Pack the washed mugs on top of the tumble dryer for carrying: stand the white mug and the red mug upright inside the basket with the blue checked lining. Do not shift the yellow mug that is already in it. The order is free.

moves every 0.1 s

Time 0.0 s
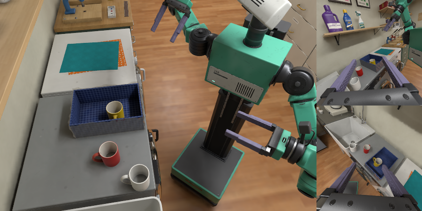C551 R503618428452573452424492565080e524625507 L553635342419507559559510580080e639680344

R501499501 L501499501
R497504496
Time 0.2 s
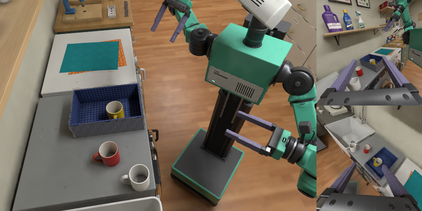C551 R503618428452573452424492565080e524625507 L553634342419507559559510580080e639680344

R491512488500500499496
R485521480501500499500
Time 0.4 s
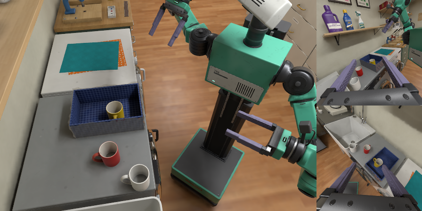C551 R500622424452574452424493565080e522626506 L554634343419507559559510580080e639680344

R480528473501500498490
R477531469501500498500
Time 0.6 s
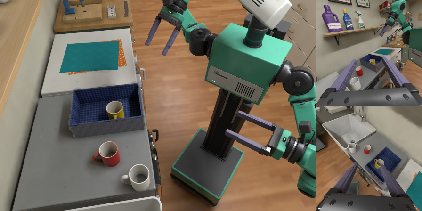C551 R495629418454575453424494565070e519625505 L553634342419507559559510580080e639680344

R476532468501500498496
R477532468500500498500
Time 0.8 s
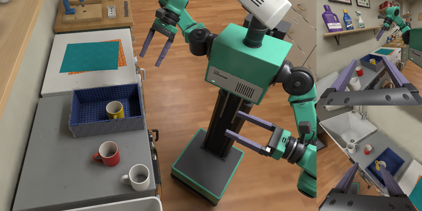C551 R491634412455577454424494565066e515623502 L553634342419507559559510580080e639680344

R478532469500499498495
R478532469500499499500
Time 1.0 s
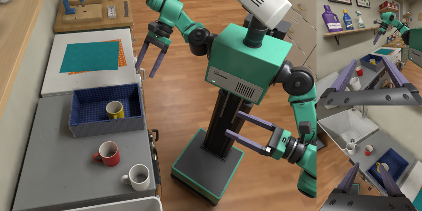C551 R485644403457578455424495564061e511622499 L553634342419507559559510580080e639680344

R478533469500500499495
R478533468500500498500
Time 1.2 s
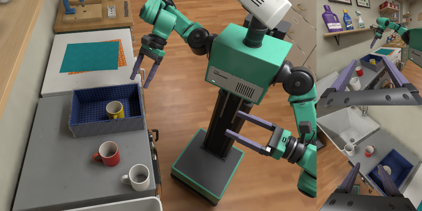C551 R479651396458579455424496564056e504622494 L553634342419507559559510580080e639680344

R479533468500500498495
R479534469501500499500
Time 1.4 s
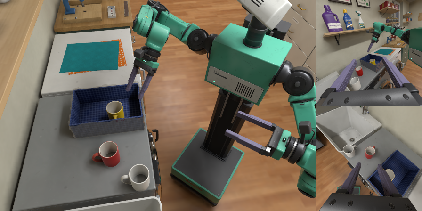C551 R475659389460580456423497564051e496627487 L553634342419507559559510580080e639680344

R479535470500500499495
R479536470500501498500
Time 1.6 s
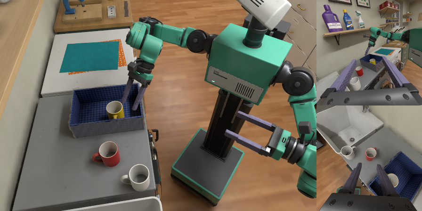C551 R470667382461581456423498564046e489640478 L553635342419507559559510580080e639680344

R481537470501501499495
R483537471501500499500
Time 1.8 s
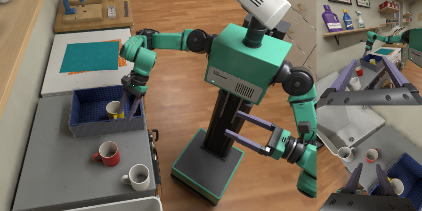C551 R465676376463582457423498564041e487650470 L553634342419507559559510580080e639680344

R484538471500500499500
R484539473500500499500
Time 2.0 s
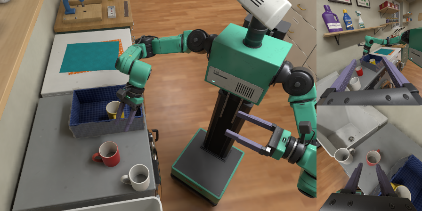C551 R462685369464583457423499564041e486656465 L553634342419507559559510580080e639680344

R484539474501500499500
R487534479
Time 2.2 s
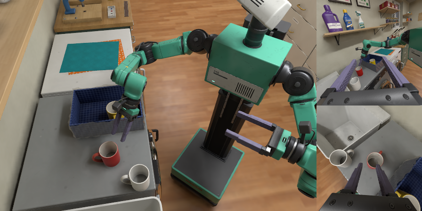C551 R459691365465584458423500564041e487661459 L553634342419507559559510580080e639680344

R491527486500500500500
R496517494
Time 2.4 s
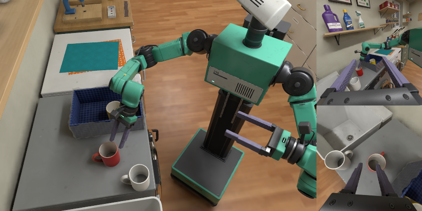C551 R457699361465584459423500564041e487663456 L553635342419507559559510580080e639680344

R499506499
hold
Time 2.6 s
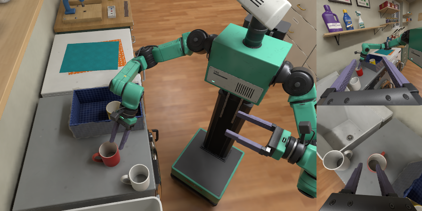C551 R456700361465584458423500564041e487664456 L553634342419507559559510580080e639680344

hold
hold
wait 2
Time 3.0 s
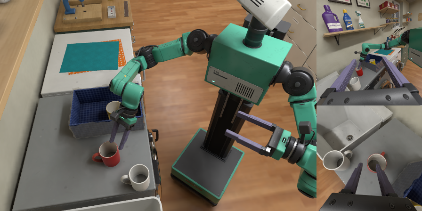C551 R456700361465584458423500564041e487664456 L553634342419507559559510580080e639680344

R501498502
hold
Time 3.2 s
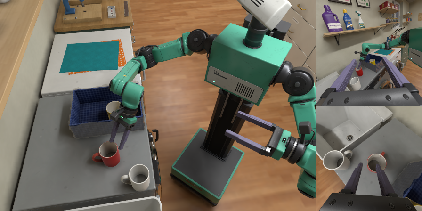C551 R456699361465584458423500564041e487664456 L553634342419507559559510580080e639680344

hold
hold
R497511495
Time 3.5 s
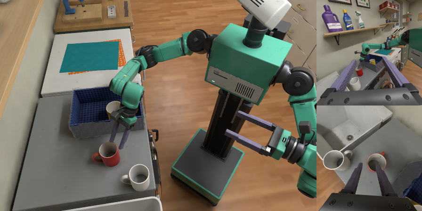C551 R456699361465584458423500564041e487664456 L553634342419507559559510580080e639680344

R494524490
R493531489
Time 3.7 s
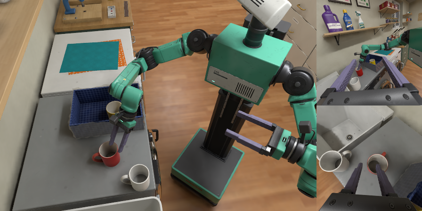C551 R455705359465584459423500564041e488666454 L553634343419507559559510580080e639680344

R492532490
R493527492
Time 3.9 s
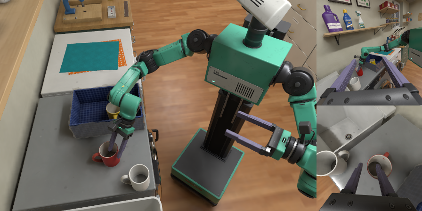C551 R453710357465584459423500564041e489668452 L553634342419507559559510580080e639680344

R495519494
R499510497
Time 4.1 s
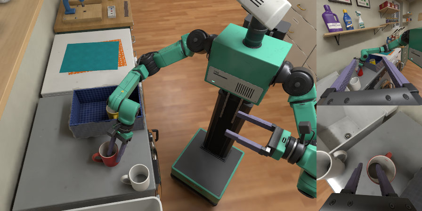C551 R452716355465584459423500564041e490670450 L553634342419507559559510580080e639680344

hold
hold
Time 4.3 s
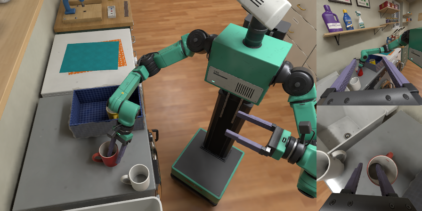C551 R452717354465584459423499564041e490670450 L553634342419507559559510580080e639680344

R500499501500500500460
hold
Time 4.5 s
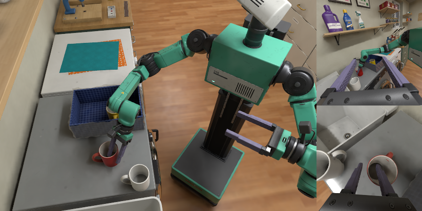C551 R452717354465584458423499564029e490670450 L553634342419507559559510580080e639680344

hold
hold
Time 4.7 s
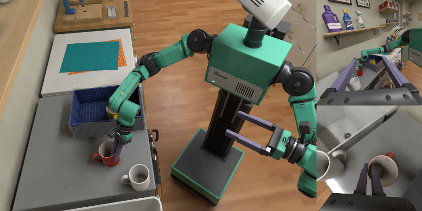C551 R452717354465584459423499564009e490670450 L553634342419507559559510580080e639680344

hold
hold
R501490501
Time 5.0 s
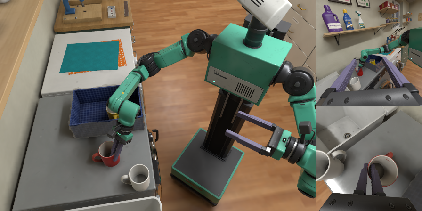C551 R452717354465584459423499564009e490670450 L553634342419507559559510580080e639680344

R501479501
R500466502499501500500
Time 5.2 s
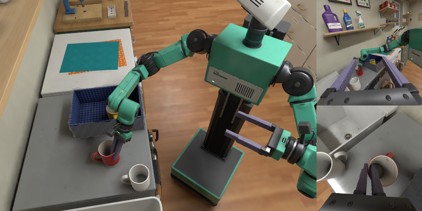C551 R451714354465584459423500564010e489669450 L553635342419507559559510580080e639680344

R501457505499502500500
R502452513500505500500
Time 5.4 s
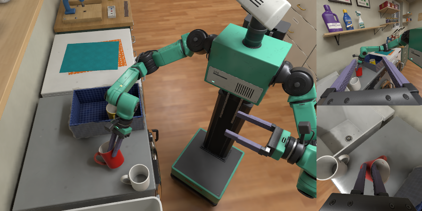C551 R451704355465584458424501565017e488666450 L553634342419507559559510580080e639680344

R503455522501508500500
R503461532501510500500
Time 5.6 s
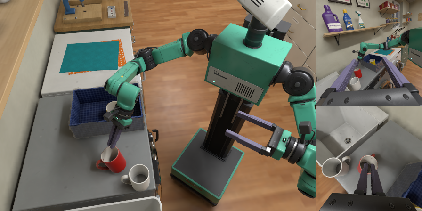C551 R452694359462584460428500569000e487663452 L553634342419507559559510580080e639680344

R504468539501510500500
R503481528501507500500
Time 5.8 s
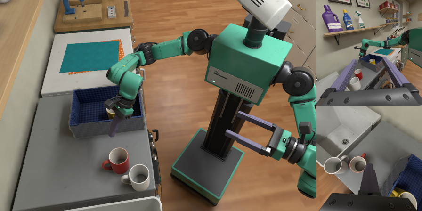C551 R453687368459584464433500575000e486659458 L553634342419507559559510580080e639680344

hold
hold
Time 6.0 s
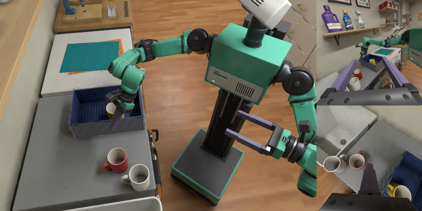C551 R453685370458584465435500576000e486658459 L553634343419507559559511580080e639680344

R502501498500500500540
R507504493500498500500
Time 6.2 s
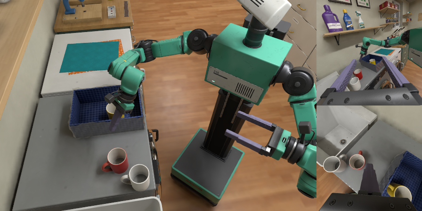C551 R453686370458584465435500576000e486658459 L553635342419507559559510580080e639680344

R513509487500495500500
R516513483500494500500
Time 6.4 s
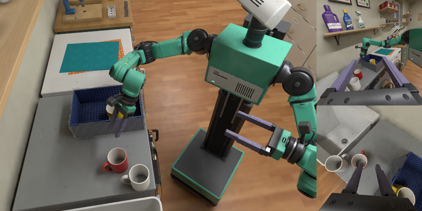C551 R456688367460584464433500574040e486660457 L553634342419507559559510580080e639680344

R517516480500494500500
R517518479500494500500
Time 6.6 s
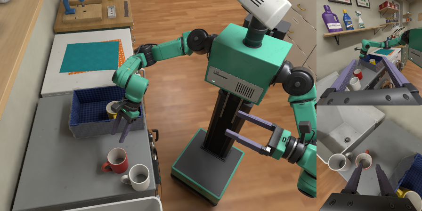C551 R459692362461584462429500571040e486662454 L553634343419507559559510580080e639680344

R516519479500493500500
R513521481500493500500
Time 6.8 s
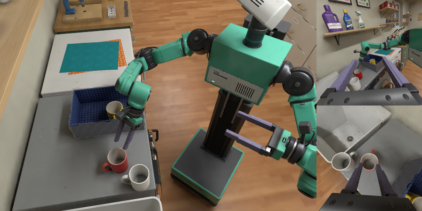C551 R463696357464584460426499567040e487664451 L553634342419507559559510580080e639680344

R509523483500494500500
R504526485499494500500
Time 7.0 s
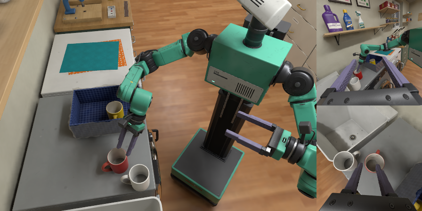C551 R465701353466585459423499563040e488666448 L553634342419507559559510580080e639680344

R499527488499495500500
R496526491
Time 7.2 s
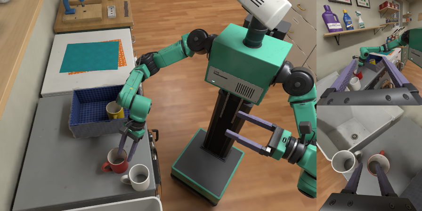C551 R465706351467584458421500561040e489668447 L553634342419507559559510580080e639680344

R494524493
R495520494
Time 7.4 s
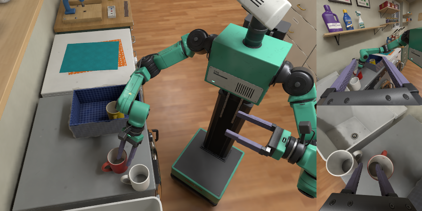C551 R463713348468584457420500560040e490670446 L553634342419507559559510580080e639680344

R496515496
R499508498
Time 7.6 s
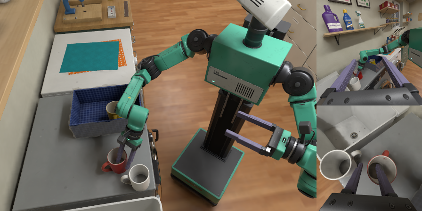C551 R462717347468584457420500560040e491671444 L553634342419507559559510580080e639680344

hold
R500499501
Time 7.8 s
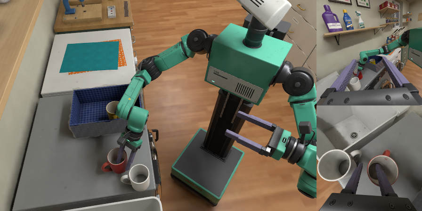C551 R462718347468584457420500560040e491671444 L553634342419507559559510580080e639680344

R500498501500500500460
hold
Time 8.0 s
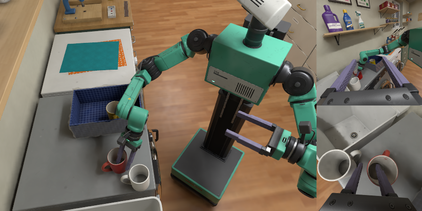C551 R462718347468584457420500560040e491671444 L553634342419507559559510580080e639680344

hold
hold
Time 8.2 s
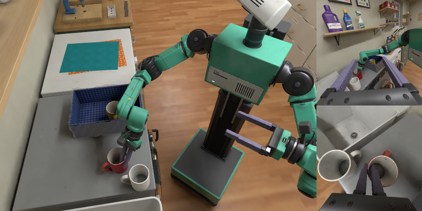C551 R462718347468584457420500560009e491671444 L553634342419507559559510580080e639680344

hold
hold
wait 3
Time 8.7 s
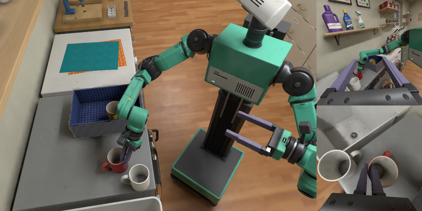C551 R462718347468584457420499560009e491671444 L553634342419507559559510580080e639680344

R501490501
R500479502
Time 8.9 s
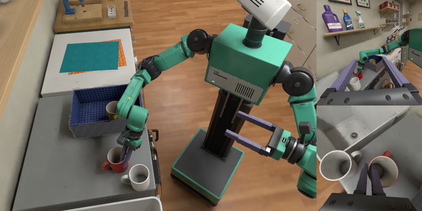C551 R462717347468585457420500560009e491671444 L553635342419507559559510580080e639680344

R499465506500503500500
R500455511500505501500
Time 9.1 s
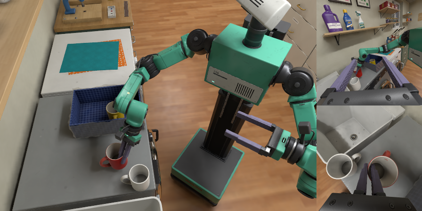C551 R461707348467585458422500562009e489669444 L553634342419507559559510580080e639680344

R501452520500508501500
R500454529500510500500
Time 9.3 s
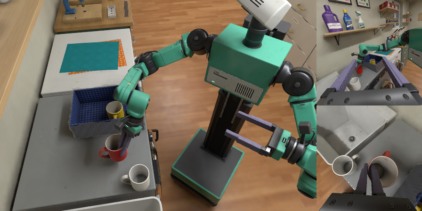C551 R462697353464584461426500567009e488665446 L553634342419507559559510580080e639680344

R499460537500510500500
R499467544501510501500
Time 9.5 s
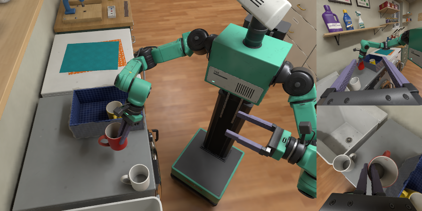C551 R461691359462584463430500572009e486662451 L553634342419507559559510580080e639680344

R499474548501511501500
R499478551501511500500
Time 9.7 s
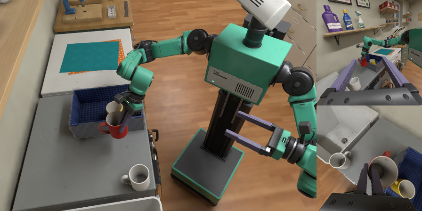C551 R461685369458584466436499577009e486658458 L553634342419507559559510580080e639680344

R499483553501511500500
R499488554501511500500
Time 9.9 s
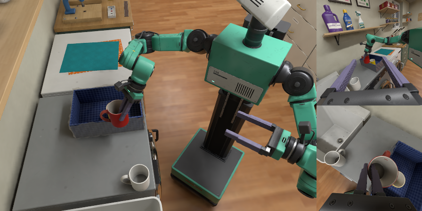C551 R461682381456584470443500582009e486652468 L553634342419507559559510580080e639680344

R499492551501510500500
R500494546502508501500
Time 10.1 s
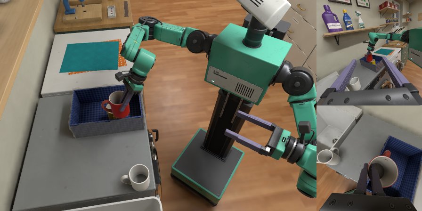C551 R460680394453585474450499587009e489640479 L553634343419507559559510580080e639680344

R501496547502508501500e533430534
R501498552501510500500
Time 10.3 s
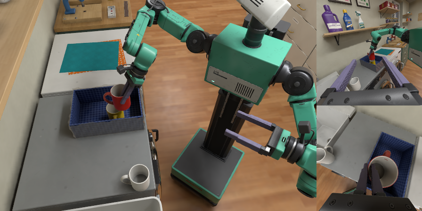C551 R460680402452585477454498589009e497624487 L553634343419507559559510580080e639680344

R500501555501512500500
R500505555501511500500
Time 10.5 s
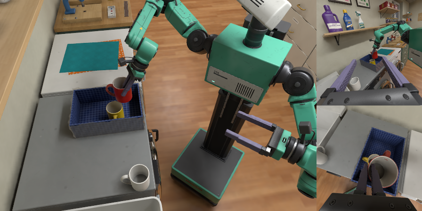C551 R460681416450585482464498593009e507614493 L553634342419507559559510580080e639680344

R500507548501509500500
R501508536501508500500
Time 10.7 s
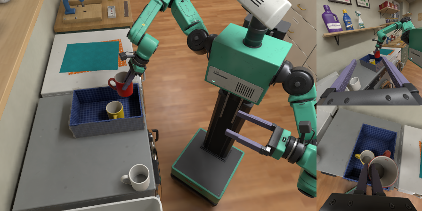C551 R460683426449585485470499595009e517610497 L553634343419507559559510580080e639680344

R501506521502505500500
R500501508
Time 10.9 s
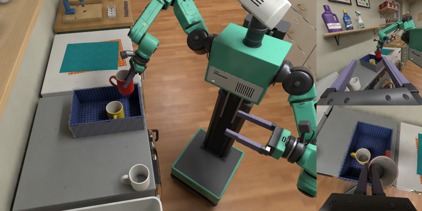C551 R460684429449585487473498596009e520609498 L553634343419507559559510580080e639680344

hold
R501498501
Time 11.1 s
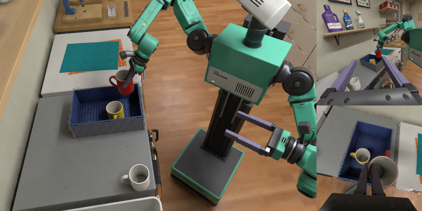C551 R460684429449585488473497596009e520609498 L553635342419507559559510580080e639680344

hold
R502504501
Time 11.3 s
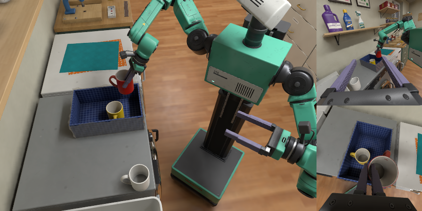C551 R460684430449585488473497596009e520609498 L553634343419507559559510580080e639680344

R502515500
R501528499
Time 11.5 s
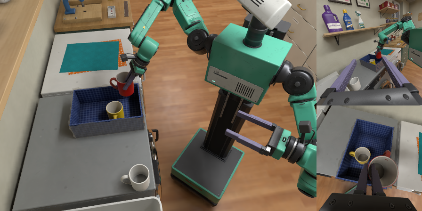C551 R460689429448585488473497596009e518609498 L553634343419507559559510580080e639680344

R500538500
R501542501
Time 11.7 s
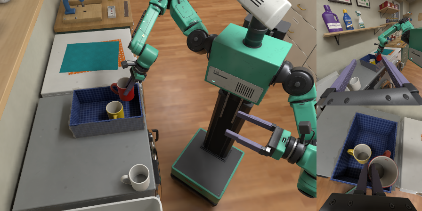C551 R460699429449585488473497596009e514611496 L553634342419507559559510580080e639680344

R502543501
R502536501
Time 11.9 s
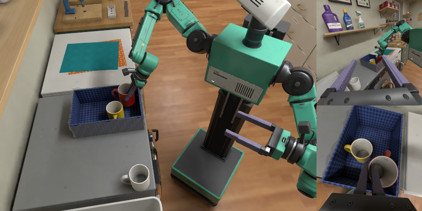C551 R460708429449585488473498596009e508615494 L553634342419507559559510580080e639680344

R502525501
R503516501
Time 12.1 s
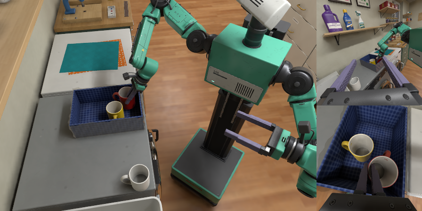C551 R460712429449585488473498596009e505618493 L553634343419507559559510580080e639680344

R503512501
R502507501
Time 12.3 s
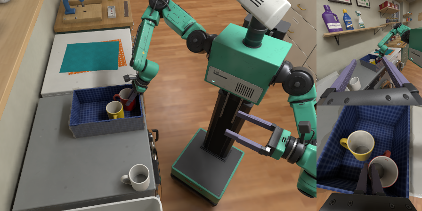C551 R460716429449585488473497596009e503620492 L553634343419507559559510580080e639680344

R501502501
hold
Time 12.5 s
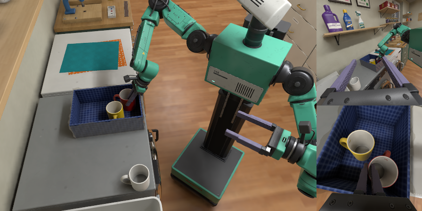C551 R460716429448585488473497596009e503620492 L553634342419507559559510580080e639680344

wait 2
R501500501500500500517
hold
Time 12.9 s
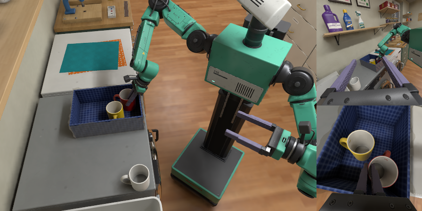C551 R460716429448585488473497596009e503620492 L553634342419507559559510580080e639680344

hold
hold
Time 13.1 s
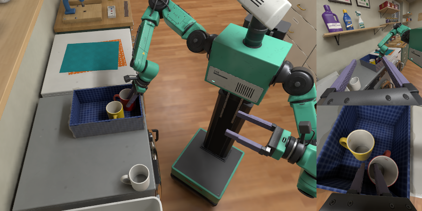C551 R460716429448585488473497596026e503620492 L553634342419507559559510580080e639680344

hold
hold
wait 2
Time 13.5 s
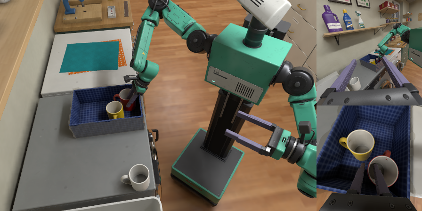C551 R460716429448585488473497596026e503620492 L553634342419507559559510580080e639680344

R501488500
R501475500
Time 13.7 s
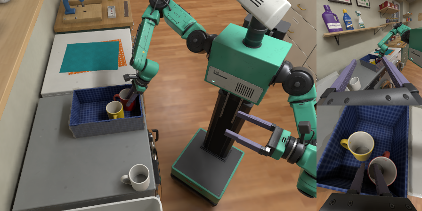C551 R460715429448585488473497596026e504619492 L553634342419507559559510580080e639680344

R500464496
R499459489500499500513
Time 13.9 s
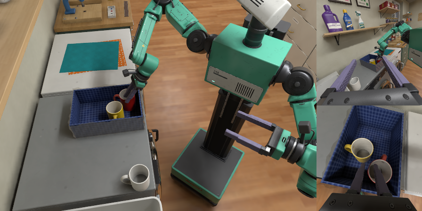C551 R460705428448585488473497596026e507616494 L553634343419507559559510580080e639680344

R494463474499496501500
R489472459498494501509
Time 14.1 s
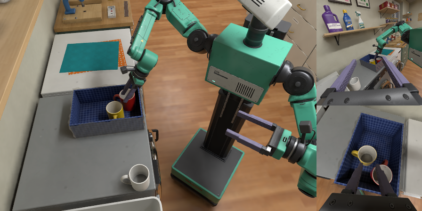C551 R459698423448584486471497596039e507616494 L554634343419507559559510580080e639680344

R489481449498493501500
R491487446499492502500
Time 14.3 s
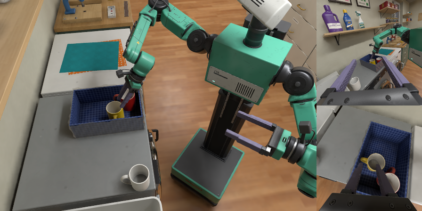C551 R456694409449584482464498593040e500622490 L553634342419507559559510580080e639680344

R496490445498493503500
R501491445498493503500
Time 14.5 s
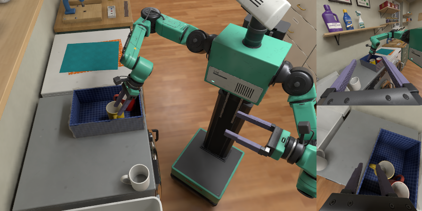C551 R455692400449583479460499592040e493634484 L553635342419507559559510580080e639680344

R507493446498493503500
R512496446498493503500e485543453
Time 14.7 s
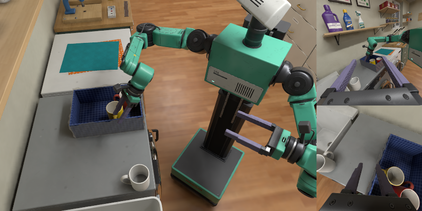C551 R456691385449582475454499589040e488646475 L553634343419507559559510580080e639680344

R518498447498493503500e491534451
R524500448498492503500e496528453
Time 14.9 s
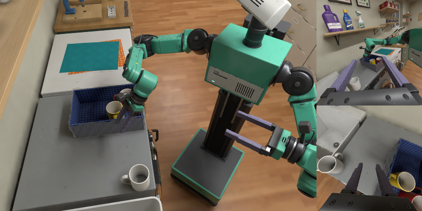C551 R460691373450581471449499586040e485654464 L553634342419507559559510580080e639680344

R529503451498492502500e500522456
R532505454498493502500
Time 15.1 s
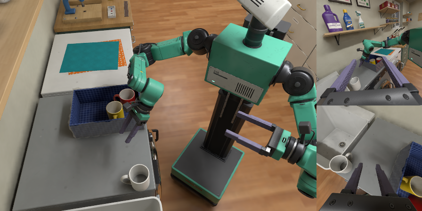C551 R465691365450581468446499584040e485659454 L553634342419507559559510580080e639680344

R533509457498493503500
R533512461497493503500
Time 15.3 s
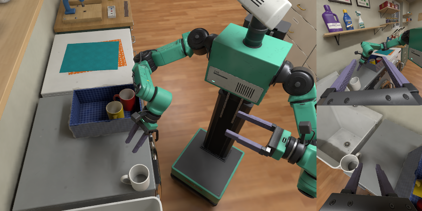C551 R474694353451580464440499580040e486662445 L553634342419507559559510580080e639680344

R525515470497495502500
R516516482499497501500
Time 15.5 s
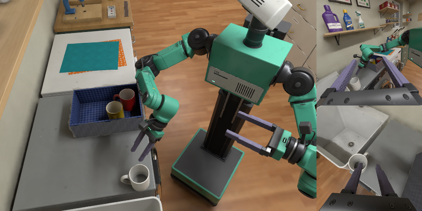C551 R479698347451579462438499579040e488665439 L554635342419507559559510580080e639680344

R508510492499498501500
hold
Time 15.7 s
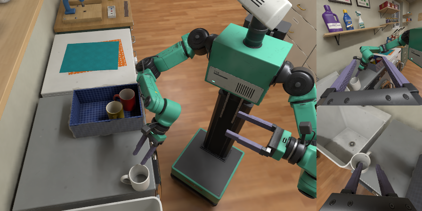C551 R480700345451578461437499578040e489666437 L553634342419507559559510580080e639680344

hold
hold
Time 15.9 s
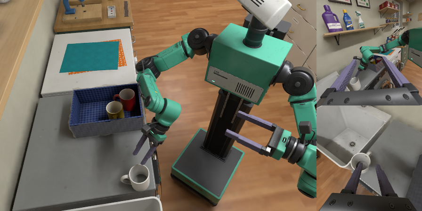C551 R480700345451578461437500578040e489666437 L553634342419507559559510580080e639680344

R495512497
R489524493
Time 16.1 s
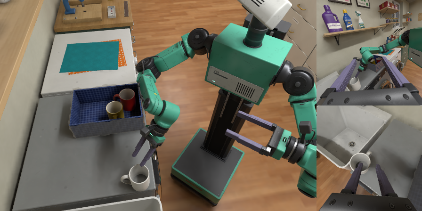C551 R478703344451578461437500578040e490667437 L554634342419507559559510580080e639680344

R487530491
R487531491
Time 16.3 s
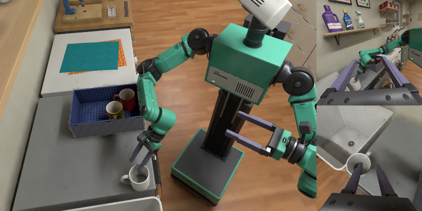C551 R475710342451578461437500578040e491668437 L553634342419507559559510580080e639680344

R490525492
R493518495
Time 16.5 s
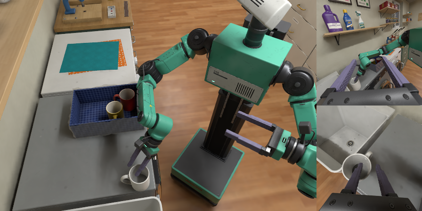C551 R473714340451578461437500578040e492670436 L553634342419507559559510580080e639680344

R496510498
hold
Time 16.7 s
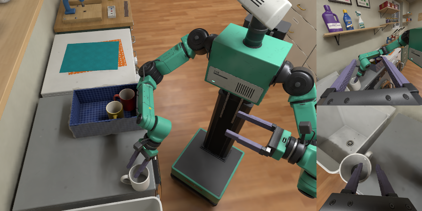C551 R472717340451578461437500578040e492671435 L553634342419507559559510580080e639680344

hold
R500499501500500500460
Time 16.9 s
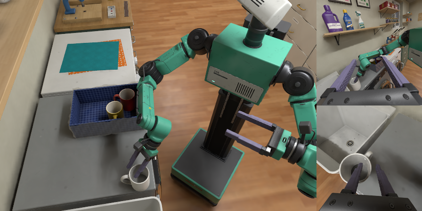C551 R472717340451578461437500578040e492671435 L553634342419507559559510580080e639680344

hold
hold
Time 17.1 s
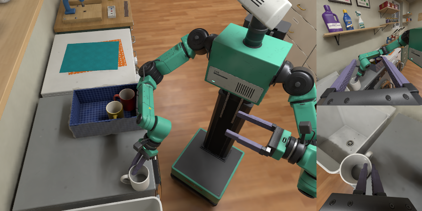C551 R472717339451578461437500578011e492671435 L553634342419507559559510580080e639680344

hold
hold
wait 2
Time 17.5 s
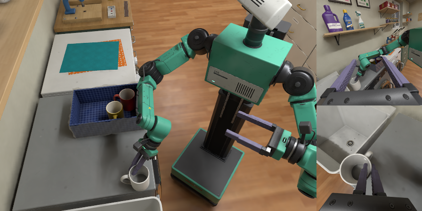C551 R472717339451578461437500578011e492671435 L553634342419507559559510580080e639680344

hold
hold
R500500502
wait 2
R501490502
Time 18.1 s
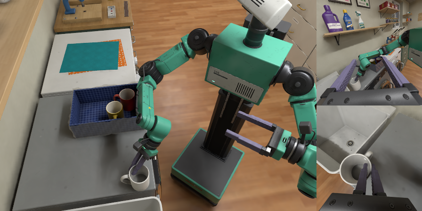C551 R472717340452578461437500578011e492671436 L553634342419507559559510580080e639680344

R500478503
R497464504499501500500
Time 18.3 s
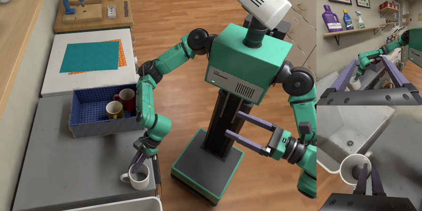C551 R472713340451578461437499578010e491669436 L553635342419507559559510580080e639680344

R494456510499503500500
R489453518499505500500
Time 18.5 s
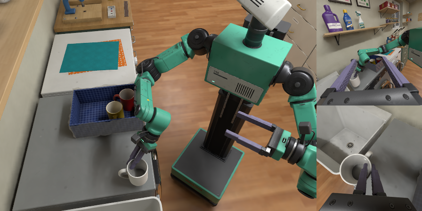C551 R471704342451578462439500579010e490666436 L553634342419507559559510580080e639680344

R483455526499507500500
R477462532499507499500
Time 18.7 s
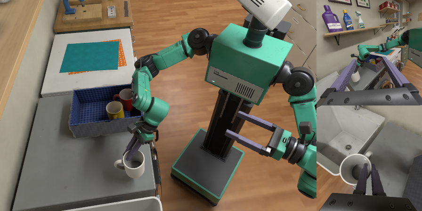C551 R468697346449578463441500581010e487663439 L553634342419507559559510580080e639680344

R474468537499507499500
R472474540500508500500
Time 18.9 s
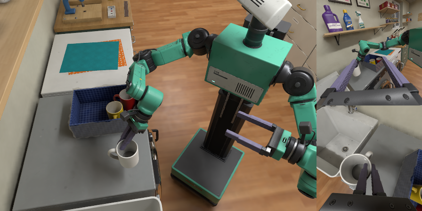C551 R463689353448578466446501584010e485660445 L553634342419507559559510580080e639680344

R470479542500508500500
R470483543499507500500
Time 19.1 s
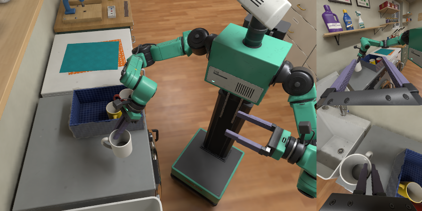C551 R455684364446579470452501588010e484656452 L553634342419507559559510580080e639680344

R470486544499507500500
R470489545500507500500
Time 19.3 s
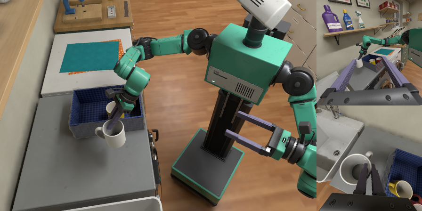C551 R448681374445578472456501590010e484653460 L553634342419507559559510580080e639680344

R469492545500507500500
R469494544500507500500
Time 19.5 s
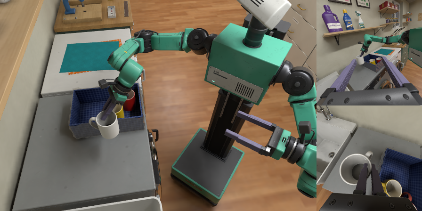C551 R441679383444579475461501592010e486649468 L553634342419507559559510580080e639680344

R470496544500507500500
R470499545499508500500
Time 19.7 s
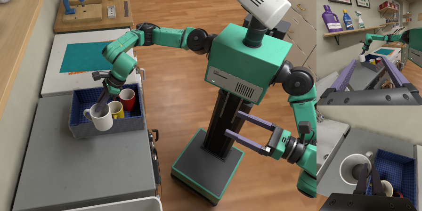C551 R434679393443579478466502594010e488643475 L553634342419507559559510580080e639680344

R471501545499507500500
R472504544500507500500
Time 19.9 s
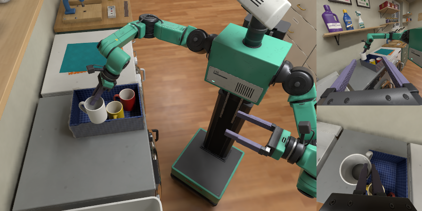C551 R427680403442579480471502596010e491637481 L553634342419507559559510580080e639680344

R473506541500507500500
R478507533500505500500
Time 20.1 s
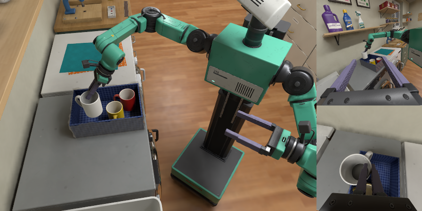C551 R421681412441579483476503597010e493632484 L553634343419507559559510580080e639680344

R486505524500504500500
R494502513
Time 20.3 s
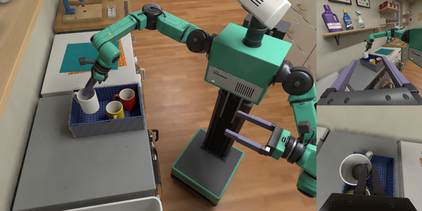C551 R417683418441579485479503598010e494630486 L553634343419507559559510580080e639680344

hold
hold
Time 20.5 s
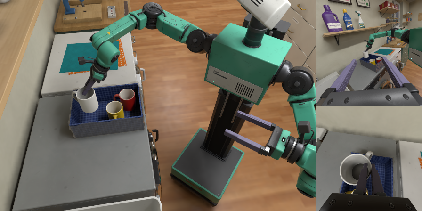C551 R416684419440579486479502598010e495629486 L553634343419507559559510580080e639680344

hold
hold
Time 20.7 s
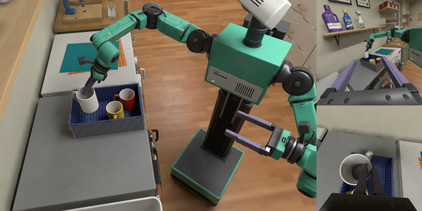C551 R417683419440579486479502598010e494629486 L553634343419507559559510580080e639680344

hold
R503498500
R504498499
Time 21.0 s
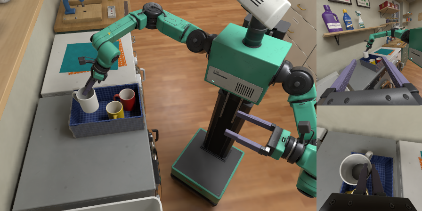C551 R417684418440579486479502598010e495629486 L553634343419507559559510580080e639680344

hold
hold
hold
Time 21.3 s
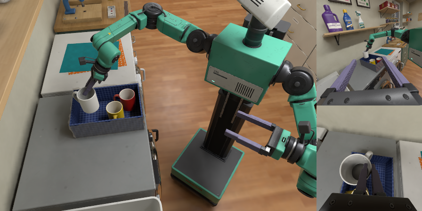C551 R417683418440579486479502598010e494629486 L553634342419507559559510580080e639680344

R501509500
R501521500
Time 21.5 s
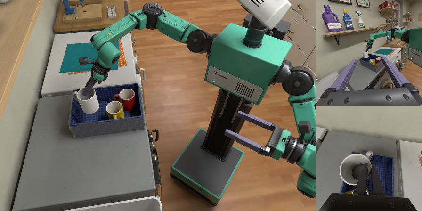C551 R417685418441579486479502598010e494630486 L553634343419507559559510580080e639680344

R501533500
R501541500
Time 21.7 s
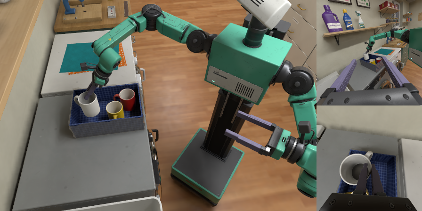C551 R417693418440579486480502598010e493632485 L553634343419507559559510580080e639680344

R502543500
R503540500
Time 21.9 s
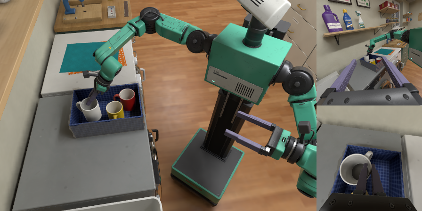C551 R417703418440579486479502598010e492635483 L553634342419507559559510580080e639680344

R503530501
R502520501
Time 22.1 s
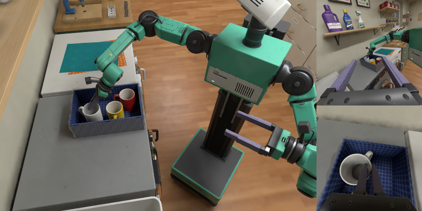C551 R417711418440579486479502598010e491637482 L553634342419507559559510580080e639680344

R503514501
R502509501
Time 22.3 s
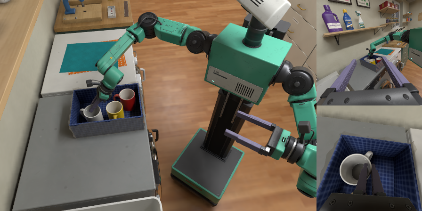C551 R417714418440579486479502598010e491639482 L553634343419507559559510580080e639680344

R502504500
hold
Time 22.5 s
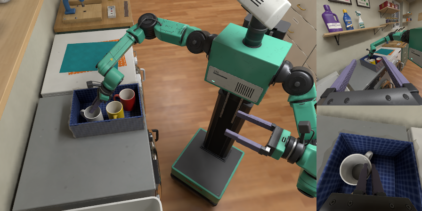C551 R417716418440579486479502598010e491640481 L553634343419507559559510580080e639680344

hold
R502499500500500500516
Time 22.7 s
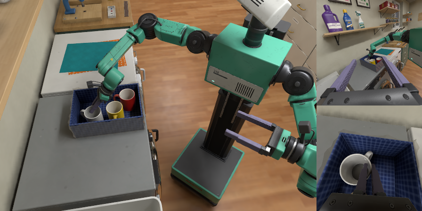C551 R417716418440579486479502598010e491640481 L553634343419507559559510580080e639680344

hold
hold
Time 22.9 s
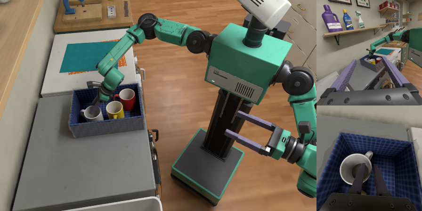C551 R417716418440579486479502598026e491640481 L553634343419507559559510580080e639680344

hold
R501494501
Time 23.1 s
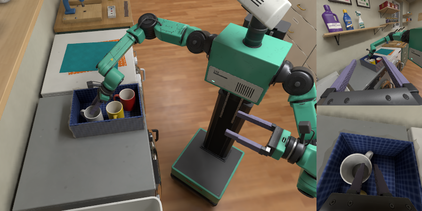C551 R417716418440579486479502598026e491640481 L553634342419507559559510580080e639680344

R501484501
R501472500
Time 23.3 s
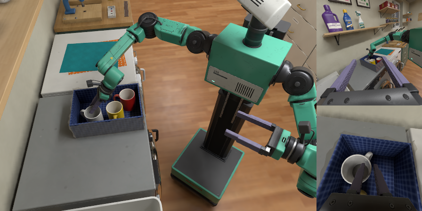C551 R417713418440579486479502598026e491638482 L553634342419507559559510580080e639680344

R502461501
R509457506500500500514
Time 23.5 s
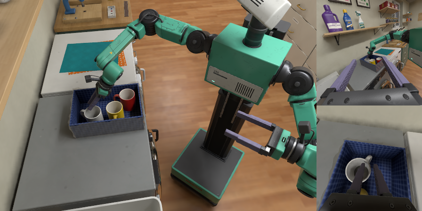C551 R417707418440579486479502598026e492635483 L553634343419507559559510580080e639680344

R519458513500502501500e515472515
R528463519501503501532
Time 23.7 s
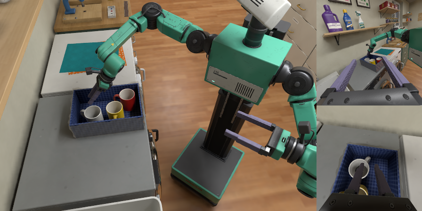C551 R421695421439578486480502598040e496628487 L553635342419507559559510580080e639680344

R535470524501504500500
R540479527501504500517
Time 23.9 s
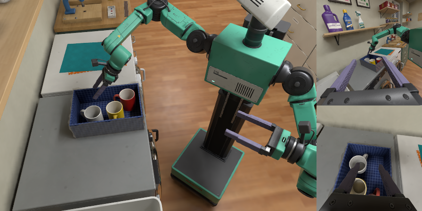C551 R428689426439578488483501599058e502620491 L553634343419507559559510580080e639680344

R541484528501504500500
R536489525501503500505
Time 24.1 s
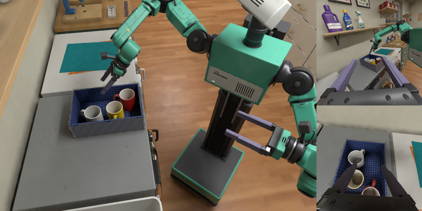C551 R437685432438578491486501599075e510612494 L553634343419507559559510580080e639680344

R528493519501502500500
R518496512500502499500
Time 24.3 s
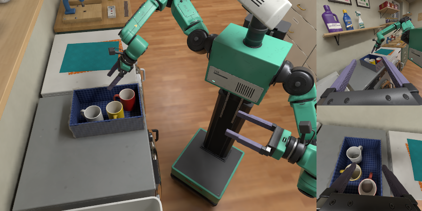C551 R442684435437577492487500599080e517609497 L554634343419507559559510580080e639680344

hold
hold
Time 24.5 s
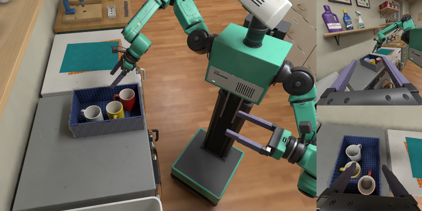C551 R445683437437578492488501599080e519608497 L554634343419507559559510580080e639680344

R500501501501500500500
hold
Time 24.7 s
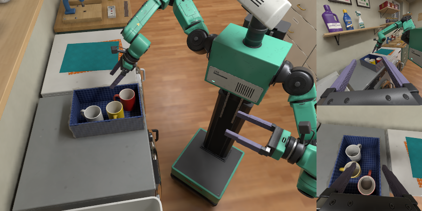C551 R445683437438578493489500599080e518608497 L553634342419507559559510580080e639680344

R502499501
hold
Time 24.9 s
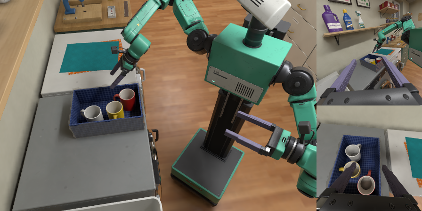C551 R445683437437578493488500599080e519608497 L553634342419507559559510580080e639680344

hold
hold
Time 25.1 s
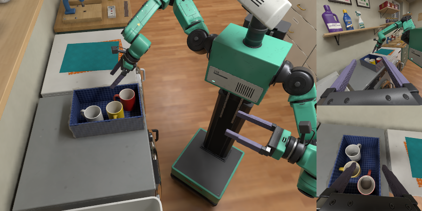C551 R445683437437578493488500599080e519608497 L553634343419507559559510580080e639680344

hold
hold
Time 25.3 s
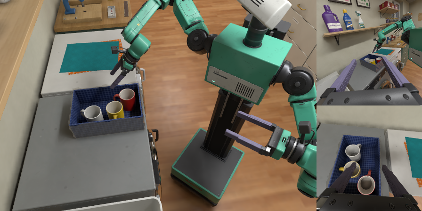C551 R445683437437578493488500599080e518608497 L553634342419507559559510580080e639680344

hold
hold
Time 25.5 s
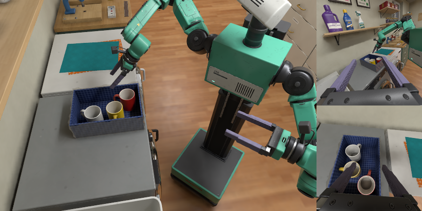C551 R445683437437578493488500599080e518608497 L553634342419507559559510580080e639680344

hold
hold
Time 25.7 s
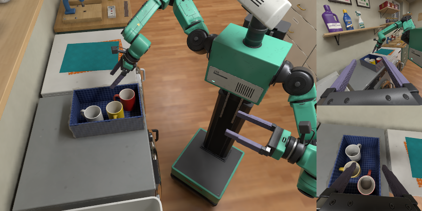C551 R445683437437578493488500599080e518608497 L553634342419507559559510580080e639680344

done
